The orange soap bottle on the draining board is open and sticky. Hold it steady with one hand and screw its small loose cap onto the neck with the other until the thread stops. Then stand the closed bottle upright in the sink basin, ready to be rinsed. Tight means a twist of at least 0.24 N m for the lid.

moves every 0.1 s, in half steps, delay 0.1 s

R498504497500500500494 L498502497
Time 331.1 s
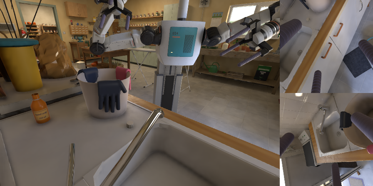C524 R471487407497557418412538529116e421520507 L598518403417556496508518598116e709462479

R484508489504500502500
R464516480509500505485e494478512
R443524468512498509500e497474512
R425528459517498512490
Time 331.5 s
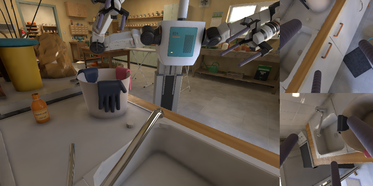C524 R466489404496560420411534531101e421519508 L598518403417556496508518598116e709462479

R415532455520498513500
R412536454521496514490
R412540454521496514500
R415546455521498514489
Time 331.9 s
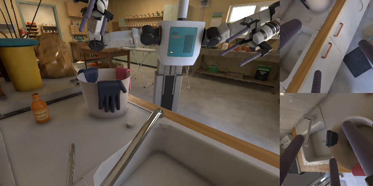C524 R448496395492571430407520532081e420514508 L598518403417556496508518598116e709462479

R416552456521496514500
R419558457521496511490
R421564460521496511500
R426570463521496514500
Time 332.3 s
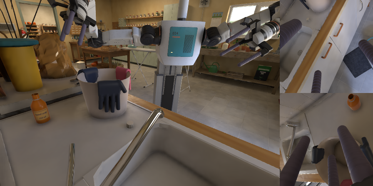C524 R430507386487581442405507531060e420508504 L598518403417556496508518598116e709462479

R430574465523496513500
R433576466521494511500
R434578467520494510500
R434580467523494510500
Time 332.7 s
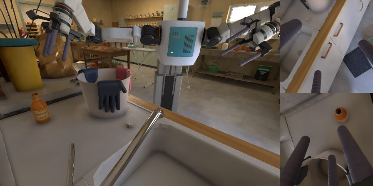C524 R417521380482587454404495527060e420502498 L598518403417556496508519598116e709462479

R438576469522494509500
R445570472519496508500
R454562477515496506500
R463554478508496504500
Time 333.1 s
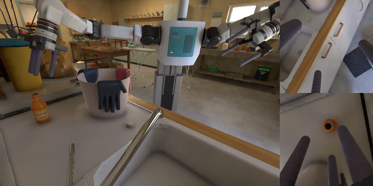C524 R403538373478593470404484521060e422495489 L598518403417556496508518598116e709462479

R472546484502498503500
R483540488501500502500
R491526492
hold
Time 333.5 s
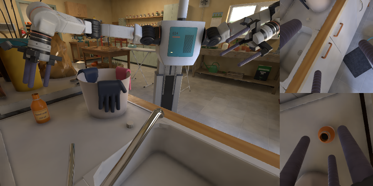C524 R398547370477593472404482519060e423493484 L598518403417556496508518598116e709462479

R498504497
R498504497
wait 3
R496506495
R495508494
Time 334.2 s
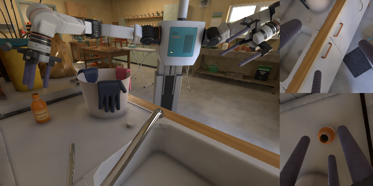C524 R398548370477593472404482519060e423493484 L598518403417556496508518598116e709462479

hold
hold
R498506497
R501520494
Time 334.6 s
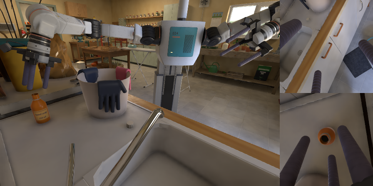C524 R397548370477593472404482519060e423493483 L598518403417556496508518598116e709462479

R501536492500500500490
R501542492
R501540492500500500481
R501534492
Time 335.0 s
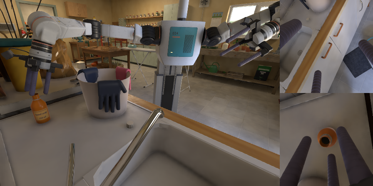C524 R398555369477593472404482519044e423494483 L598518403417556496508518598116e709462479

R500524493
R499516496
R498508497
hold
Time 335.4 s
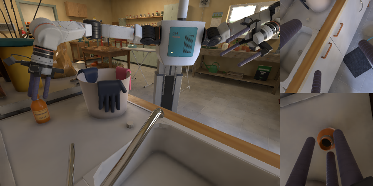C524 R399559368477593472404482519041e424494482 L598518403417556496508518598116e709462479

R498504497500500500472
R498504497
hold
hold
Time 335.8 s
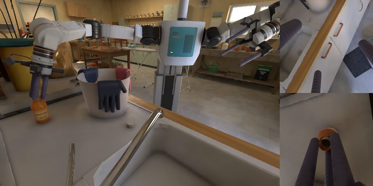C524 R399559368476593472404482520026e424494482 L598518403417556496508518598116e709462479

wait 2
R499482496500496500500
R505460494500492500500
R527448479502488499500
R553448464500486500500 L499502498
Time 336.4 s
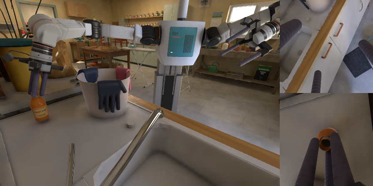C524 R399556368477593471403482518025e424494482 L598518403417556496508518598116e709462479

R573462451500484500500
R587480443500482500500
R592492442500482500500
R594496445500482500500e521482459
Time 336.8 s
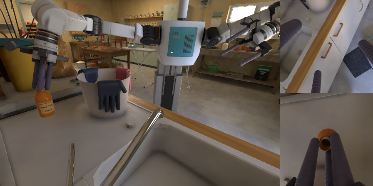C524 R415545358481593469402482505025e427488475 L598518403417556496508518598116e709462479

R597498448500482500500e522486460
R599500454499482498500e523488457 L493502498
R601500460499482498500 L473508491501494504500
R603500463500482500500 L446516486500488510496
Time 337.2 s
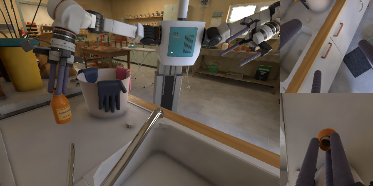C524 R437544347485593467402481491025e432485465 L598518403417556496508518598116e708462479

R605502472500482500500 L421522480499482516500
R607502481500482497500 L406526476499480521493
R602502495500482497500 L402528475499480521500
R596502504500482500500 L405528475499478521497e486546445
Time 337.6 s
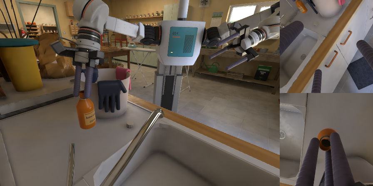C524 R460544341490593465404482478025e438482457 L582522399412546486495519598109e705464471

R581502510500486500500 L420526478499480518500e489550453
R561502514502490499500 L441524482499486516500e498558464
R551502517500490497500 L449520483498488514500e501568469
R549502518499490498500 L451520482498488514500e500576470
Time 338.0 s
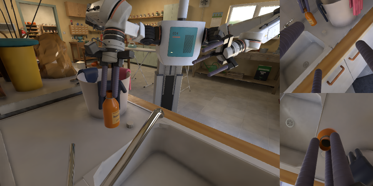C524 R477544343494593464407481469025e440480454 L567527395410536476481517597106e700473458

R545504519500492500500 L453522485500490513500
R540504519500492500500 L458524485499490511497
R539502521502492499500 L462524484499490511500
R539502521502492499500 L462524484500490513500
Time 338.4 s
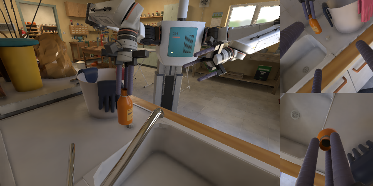C524 R489544348497593463410482461025e440479455 L555532392409526468471516594105e698489450

R538502523500492500500 L461524485500492513500e490586487
R538504526500492500500 L462530484500492513500e485586491
R539504531500492500500 L458532482500490513500
R539504531502490499500 L460534481500490513500
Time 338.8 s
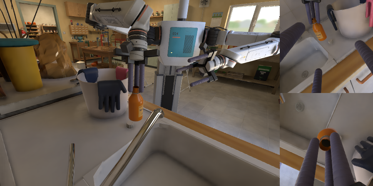C524 R498544354499593463412482456025e440479455 L547537389409518462464513592103e694508446

R540504532502490499500 L463536481500490513495e475598504
R541502537500490500500 L465542481499490516500e473600511
R542504541500490500500 L467546480499488516500e468606517
R541504544502490499500 L467550480499490516500e464608525
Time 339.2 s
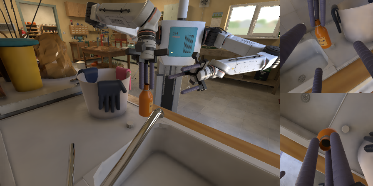C524 R508544362502593463416481450025e439478456 L539545385411509455456509589098e686528445

R541504544502490499500 L471552479500492513500e463604534
R540504542500490500500 L475554481500494510500
R532504536500492500500 L481546485
R524504527502494499500 L485534487500498500497
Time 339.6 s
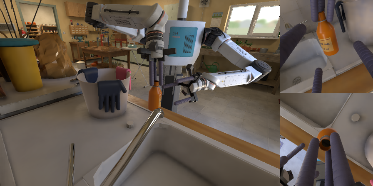C524 R516545371504593463419482444025e439478457 L534554381413501450451505587098e677550450

R510504513 L491518492500498500497
R501502502 L496508498500500500497
L499502498
hold
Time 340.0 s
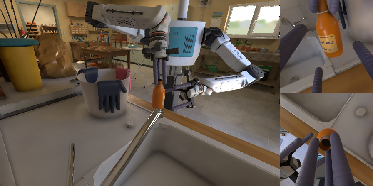C524 R521545376506593464421482441025e438477457 L531560379414500449450504586095e674555452

R498502497
hold
hold
hold
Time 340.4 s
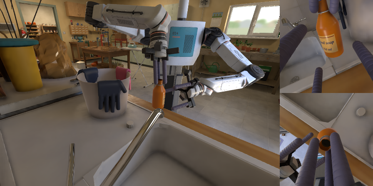C524 R521545376506593464421482441025e439477457 L532560379414500450450505586095e674555452

hold
hold
R499500498 L495504496
hold
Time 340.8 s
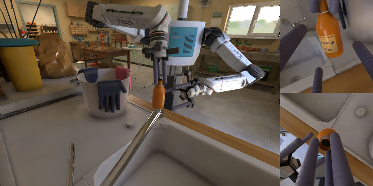C524 R521545376506593464421482441025e439477457 L532560379414500450450505586095e674555452

hold
L495502494500500500497
L478500484
L456498473500498500491
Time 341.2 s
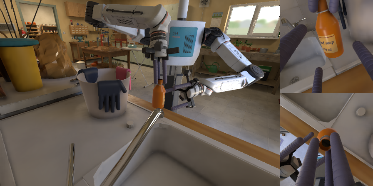C524 R521545376506593464421482441025e439477457 L531560379414500450450505586095e673555452

L446498469
L447500470
L456502476500500500500
L467502480
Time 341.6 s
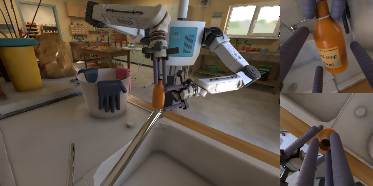C524 R521545376506593464421482441025e439477457 L521559373414500449449505586086e663555446

L483502488
L495502494500500500497
hold
L497504500500500500474
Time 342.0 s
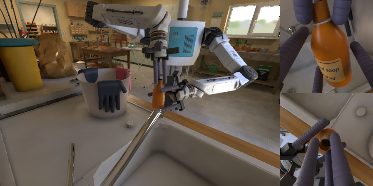C524 R521545376506593464421482441025e439477457 L516559370414499449449505586086e658556445

hold
L498502497
hold
hold
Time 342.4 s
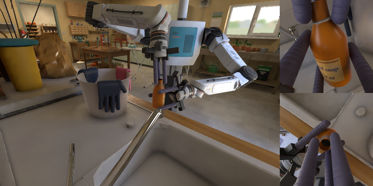C524 R521545376506593464421482441025e439477457 L516559370414499449449505586071e658556445

hold
R499504498500500500519
hold
hold
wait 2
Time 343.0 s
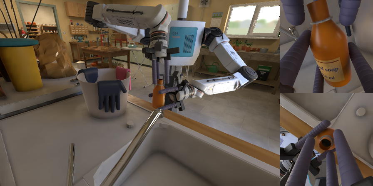C524 R521545376506593464421482441045e439477457 L516559370414499449449505586071e658556445

hold
R496488498500498500500
R495464496
R487450490504486505500
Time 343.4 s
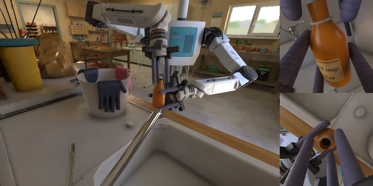C524 R521544376506593464422482441045e438477458 L516559370414499449449505586071e658556445

R474452480507468512500
R461464469508456517500
R451478462509452518500e519464495
R445490459511450517500e525452496
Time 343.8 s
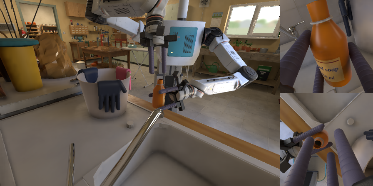C524 R515533371505595470441478422045e440472458 L516559370414499449449505586071e658556445

R445498459509450515500e525458493
R444506460509450515503e523474487
R444516460511450514500
R448530462510450513504
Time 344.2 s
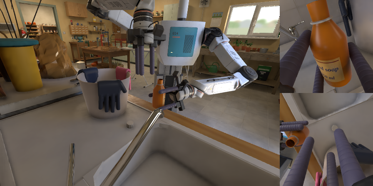C524 R503532363504598479477480405048e444465457 L516559370414499449449505586071e658556445

R457546467510448510500
R466558476510448510500
R478564484510448510500
R487570493510448507503
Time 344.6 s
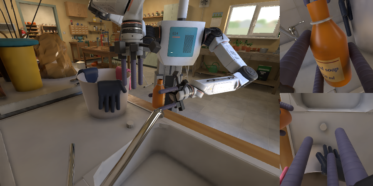C524 R494542357502599489517488402049e448467451 L516559370414499449449505586071e658556445

R493572498510448507500
R496572501511450504500
R498568501510454503500
R497566500507466502500
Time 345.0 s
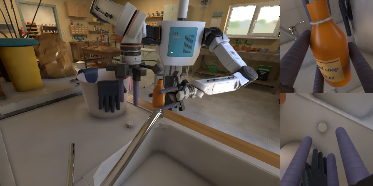C524 R493557357501600498554498416052e452471445 L516559370414499449449505586071e658556445

R498564497503484500500
R499560498500496500503
R499548498
R499534498
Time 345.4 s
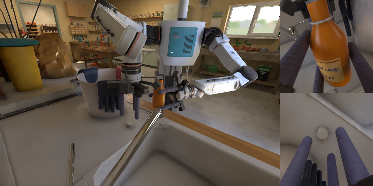C524 R493571357500600500563500422052e453477441 L516559370414499449449505586071e658556445

hold
hold
hold
hold
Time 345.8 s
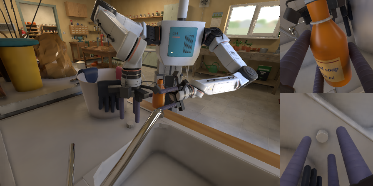C524 R493573357500600500563500422055e453478440 L516559370414499449449505586071e658556445

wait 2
R495520504
R492538509502500499493
R490546507
R492542506500500500487
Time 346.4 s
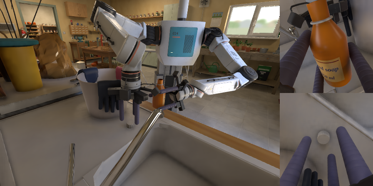C524 R493576358500600500563500422055e453480441 L516559370414499449449505586071e658556445

R494534505
R495528504
hold
hold
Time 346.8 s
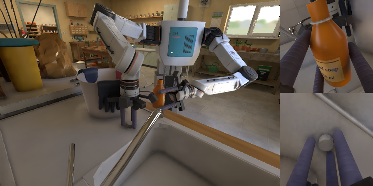C524 R491584360500600500563500422040e452483440 L516559370414499449449505586071e658556445

hold
R499504498502500499476
hold
R499504498500500500500
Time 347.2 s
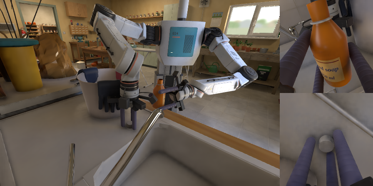C524 R491584360500600500563500422040e452483440 L516559370414499449449505586071e658556445

hold
hold
hold
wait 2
R504484492
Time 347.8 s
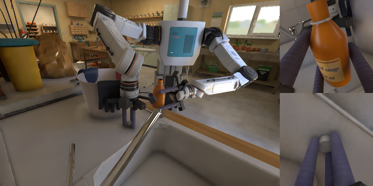C524 R491585360500600500563500422027e452483440 L516559370414499449449505586071e658556445

R512460486
R513434485
R510418487
R507404490500494500500
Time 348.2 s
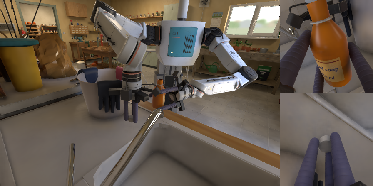C524 R494573357500600500563500422027e453479440 L516559370414499449449505586071e658556445

R505398494500490500500
R505396496502488499500
R508396497503486500500
R520402510501486502500
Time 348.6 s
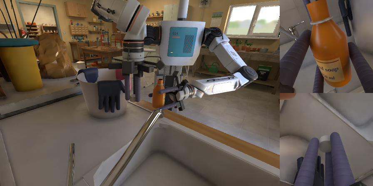C524 R495553357500600499568499427027e454470443 L516559370414499449449505586071e658556445

R537414525501486502500
R556442543500486500500
R570470555502488499500
R567492554502490499500
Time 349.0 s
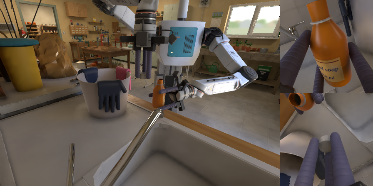C524 R506533364500600499576500435027e456461447 L516559370414499449449505586071e658556445

R559504548502490499500
R551516539502490499500
R539520531
R521524517500498500500
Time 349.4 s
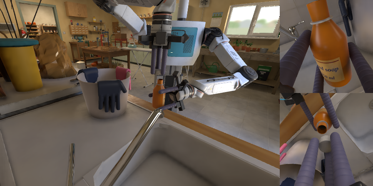C524 R519534374500600500581500441027e456458449 L516559370414499449449505586071e658556445

R506526505500498500500
R500518500
hold
hold
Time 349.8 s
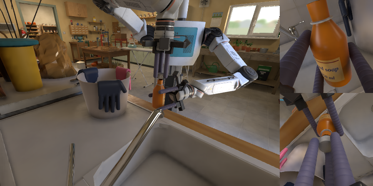C524 R521538376499600500581500442027e456459448 L516559370414499449449505586071e658556445

hold
R500506497
R500508497
R499508496
R498508497
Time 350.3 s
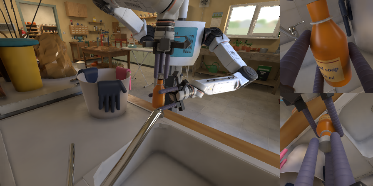C524 R521538376499600500581500442027e456459448 L516559370414499449449505586071e658556445

R499510498
R499512498
R498512497
R496512498
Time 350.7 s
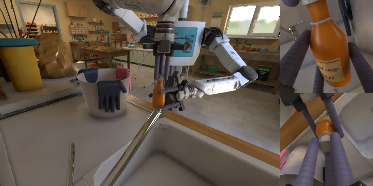C524 R521540376499600500581500442027e456460447 L516559370414499449449505586071e658556445

R497514500
R497518500
R498502497 L499502498500500500500
hold
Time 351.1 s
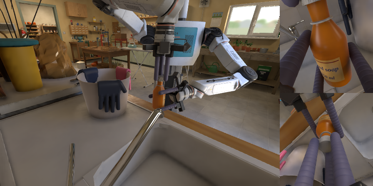C524 R521540376499600500581500442027e456460447 L516560370414500449449505586071e658556445

hold
R497504500
L498504497
hold
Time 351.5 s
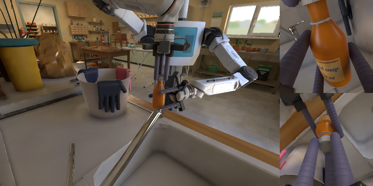C524 R521540376499600500581500442027e456460447 L516560370414499449449505586071e658556445

hold
R497498500
R498496501
R497496500
hold
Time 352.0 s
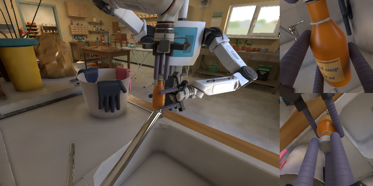C524 R521539376499600500581500442027e455460448 L516560370414499449449505586071e658556445

R498504497
R499508498
R499510498
R498512497
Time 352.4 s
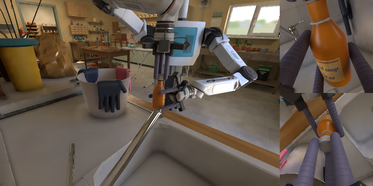C524 R521539376499600500581500442027e455460448 L516560370414500449449505586071e658556445

R498512497
R498512497
R497514500
R499502498 L499502498
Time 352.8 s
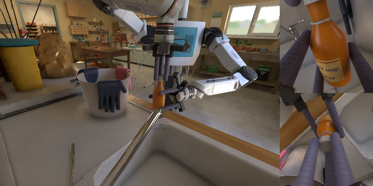C524 R521541376500600499581500442027e455461447 L516560370414500449449505586071e658556445

hold
hold
hold
hold
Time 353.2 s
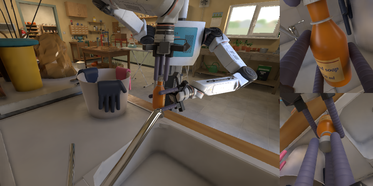C524 R521541376499600500581500442027e456460447 L516560370414499449449505586071e658557445

hold
R496502498
R496498498
R498494497
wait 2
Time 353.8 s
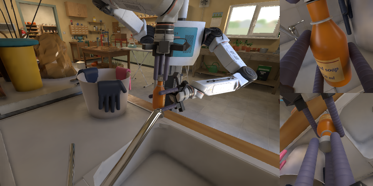C524 R521540376499600500581500442027e455460448 L516560370414499449449505586071e658557445

R498504497
R498508497
R499510498
R497510500
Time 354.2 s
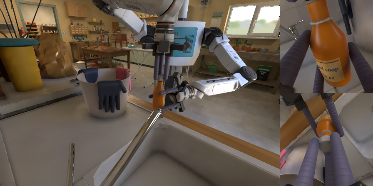C524 R521540376499600500581500442027e456460448 L517560370414500449449505586071e658557445

R496512498
R498512497
R498502497 L499502498
hold
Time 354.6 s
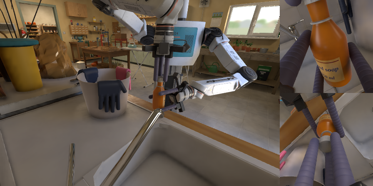C524 R521541376500600500581500442027e455461447 L517561370414500449449505586071e658557445

hold
hold
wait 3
R499500498
R502496499
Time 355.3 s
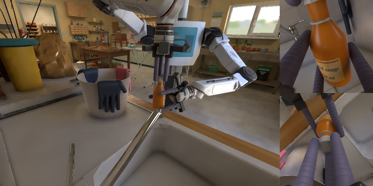C524 R521541376499600500581500442027e455461447 L517561370414499449449505586071e658557445

R502496499
hold
hold
R498506497
R498510497
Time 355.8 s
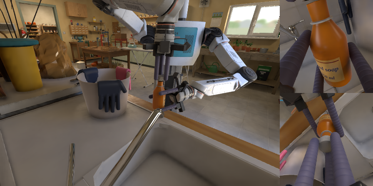C524 R521540376499600500581500442027e456460447 L517561370414499449449505586071e658557445

R499510498
R499512498
R498512497
R498512497
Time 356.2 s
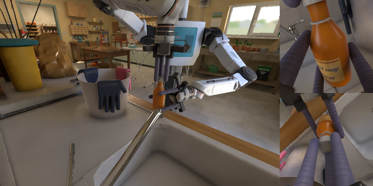C524 R521541376499600500581500442027e456461447 L517561370414500449449505586071e658557445

R498512497
R499510498
R499510498
R499510498
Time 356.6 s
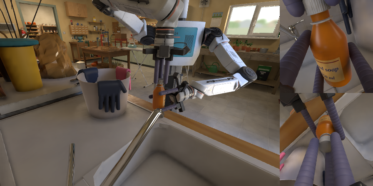C524 R521544376499600500581500442027e456462447 L517561370414499449449505586071e658557445

R496510498
R496510498
R498512497
hold
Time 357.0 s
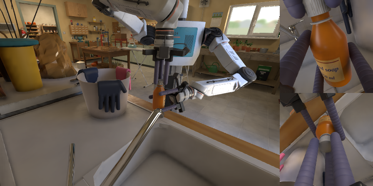C524 R521544376500600500581500442027e455462447 L517561370414499449449505586071e658558446

R499502498500500500500 L499502498
hold
hold
hold
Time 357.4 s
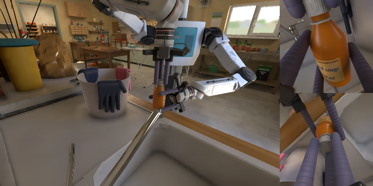C524 R521544376500600500581500442027e455462447 L517561370414499449449505586071e658558446

hold
hold
R496504498500528500500
R496504498500556500500
R498504497500570500500 L498502497
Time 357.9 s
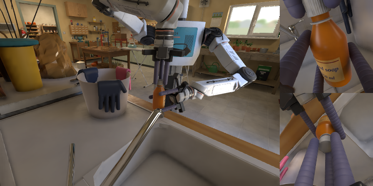C524 R521545376500600500572500430027e455462447 L517561370414499449449505586071e658558446

R499504498500576500500
R499504498500578500500
R499504498500580500500
R499504498500582500500
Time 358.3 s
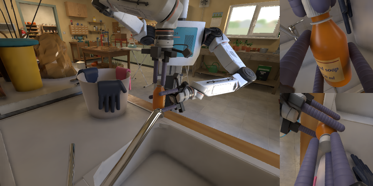C524 R521545376500600500529500404027e455463447 L517561370414499449449505586071e658558446

R496504498500580500500
R496504498500580500500
R499504498500580500500
R499504498501580502500
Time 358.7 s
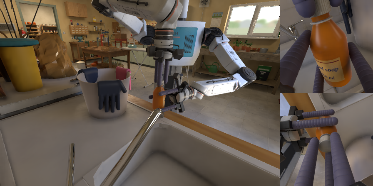C524 R521545376500600499468499405027e455463447 L517561370414499449449505586071e658558446

R499504498501580502500
R499504498500582500500
R496504498500582500500
R496504498502580499500
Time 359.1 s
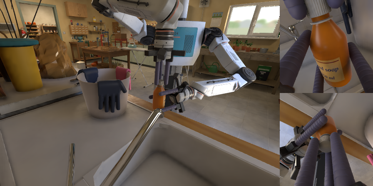C524 R521545376500600499415500448027e455463446 L517561370414499449449505586071e658558446

R497504500502580499500
R499504498501580502500
R499504498501580502500
R499504498503580500500
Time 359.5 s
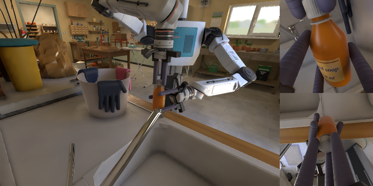C524 R521545376500600499400500507027e454464446 L517561370414499449449505586071e658558446

R497504500502580499500
R497504500500580500500
R497504500502580499500
R499504498503580500500
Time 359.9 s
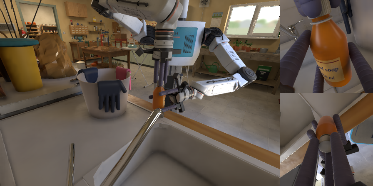C524 R521545376500600499422501563027e454464446 L517561370414499449449505586071e658558446

R499504498503582500500
R499504498502582499500
R497504500502580499500
R497504500502580499500
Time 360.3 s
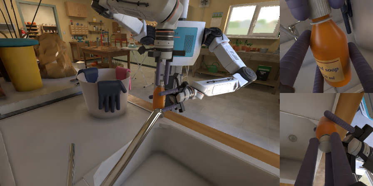C524 R521545376500600499466501594027e454465446 L517561370414500449449505586071e658557446

R499504498502580499500
R499502498502578499500
R499502498500576500500
R499504498500566500500
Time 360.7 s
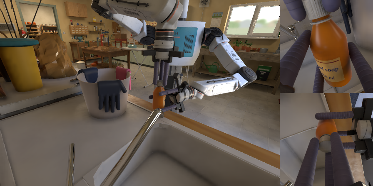C524 R521545376500600499526501597027e454465446 L517561370414500449449505586071e658557446

R499504498502554499500
R496502498502544499500
R498502497500534500500
R498504497500520500500
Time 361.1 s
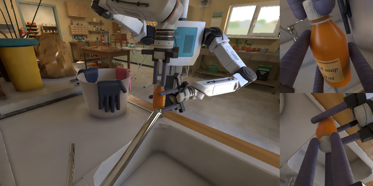C524 R521545376500600500565500576027e454466446 L517561371413499451451505587072e658557446

hold
hold
L500502497500498500531
hold
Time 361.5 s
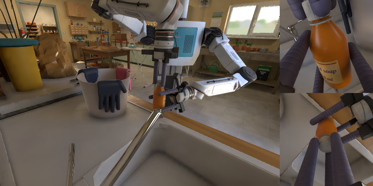C524 R521545376500600500569500573027e454466446 L516561370413500450450506586071e658557445

R496502498
hold
L497504500
hold
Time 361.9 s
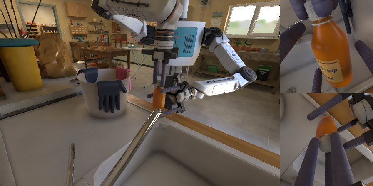C524 R521545376499600500569501572027e454466446 L517561370414500449449506586102e658557445

L500504500
L515504506
R500502493 L531504517
R500502477500496500500 L548502529
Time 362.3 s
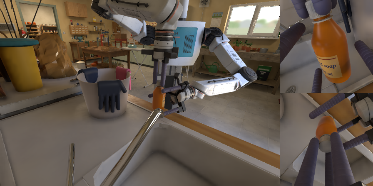C524 R521545376500600500569501572027e454466446 L519561372414500449449506586102e660557446

R501502456500490500500 L558502533
R502506430500486500500 L561502534
R501512413500484500500 L558504533
R502532408500482500500 L550504529
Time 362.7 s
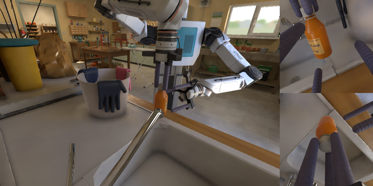C524 R522546365499600500563500578027e459466441 L532561380414500449449505586102e672557453

R502554410499480498500 L541502524
R501578429499478498500 L532502518
R498596448497478500500 L521502514
R498604468497480500500 L509502508
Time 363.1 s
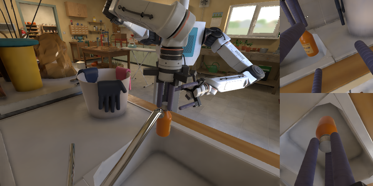C524 R523559348500600501550499587027e471474430 L542562385414500449449505586102e682557460

R498606484499480498500
R500602493500482500500
R498594497500488500500
R499582498
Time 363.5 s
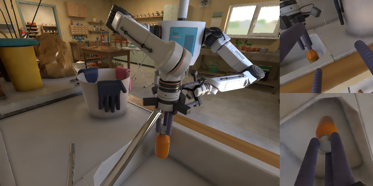C524 R523581345500600501538499593027e475486425 L542561386414500449449506586102e683557461

R497568500499498498500
R497552500 L499502498
R499538498
R500522497
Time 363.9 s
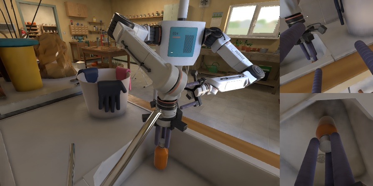C524 R523595345500600500536500593027e476494423 L542561386414500449449506586102e683557461

hold
hold
hold
R497504500
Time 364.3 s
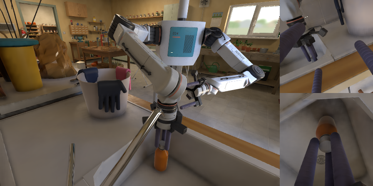C524 R523596345500600500536500593027e476496423 L543561386414499449449506586102e684557461

R497508500501500502500
R499510498
R499510498
R499512498
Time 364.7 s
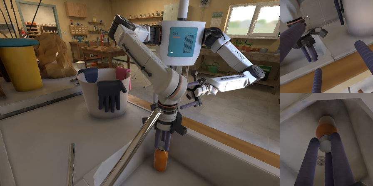C524 R523597345500600500536500593027e477496422 L543561386414500449449506586102e683557461

R498512497
R499502498
hold
R498502497
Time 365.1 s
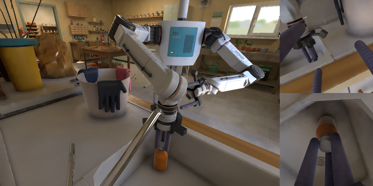C524 R523598345499600500536500593027e477497422 L543562386414500449449506586102e683558461

hold
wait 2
R499504498500500500534
hold
hold
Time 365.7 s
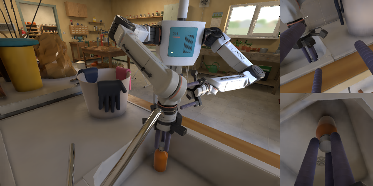C524 R523598345500600500536500593027e477497422 L543561386414499449449506586102e683557461

hold
hold
hold
R499494498
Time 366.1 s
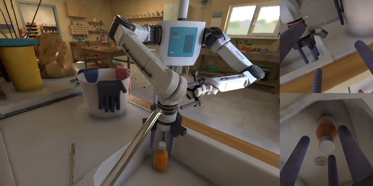C524 R523598345499600500536500593061e477497422 L543561386414499449449506586102e683557461

R498472497
R498446497
R499424498
R499412498497500500500
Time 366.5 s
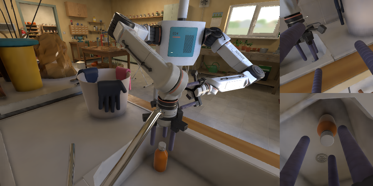C524 R523593345499600500536500593061e476493423 L543561386414499449449506586102e684558461

R498412494486500498500
R498418491475500497500
R498428491470500498500
R498436491473500498500
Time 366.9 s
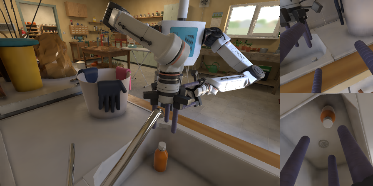C524 R523572344501599489536510593061e469482429 L543561386414499449449506586102e683558461

R498446491478500497500
R498456491482500499500
R500468493484500499500
R498478494489500499500
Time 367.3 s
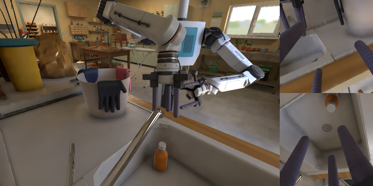C524 R523558343502596471536527589061e461476435 L543561386414499449449506586102e683558461

R498490497
hold
hold
hold
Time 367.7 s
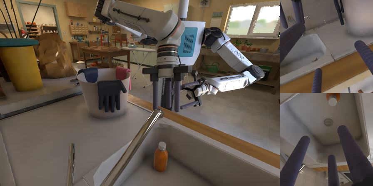C524 R523555343502594466537531588061e459474437 L543561386414499449449506586102e683558461

hold
hold
hold
hold
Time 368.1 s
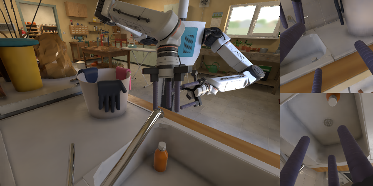C524 R523555343502594466536531588061e459475437 L543561386414499449449506586102e683558461

hold
hold
hold
hold
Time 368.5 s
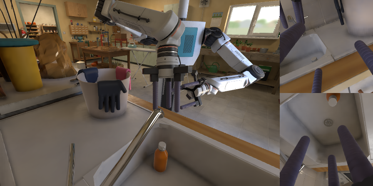C524 R523555343502594466536531588061e459475437 L543561386414499449449506586102e683558461

hold
hold
hold
hold
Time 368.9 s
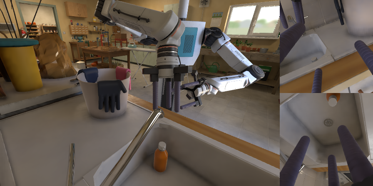C524 R523555343502594466536531588061e459475437 L543561386414499449449506586102e683558461

hold
hold
hold
hold
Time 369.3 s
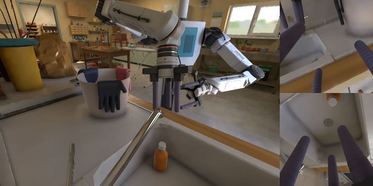C524 R523555343502594466536531588061e459475437 L543561386414499449449506586102e683558461

done
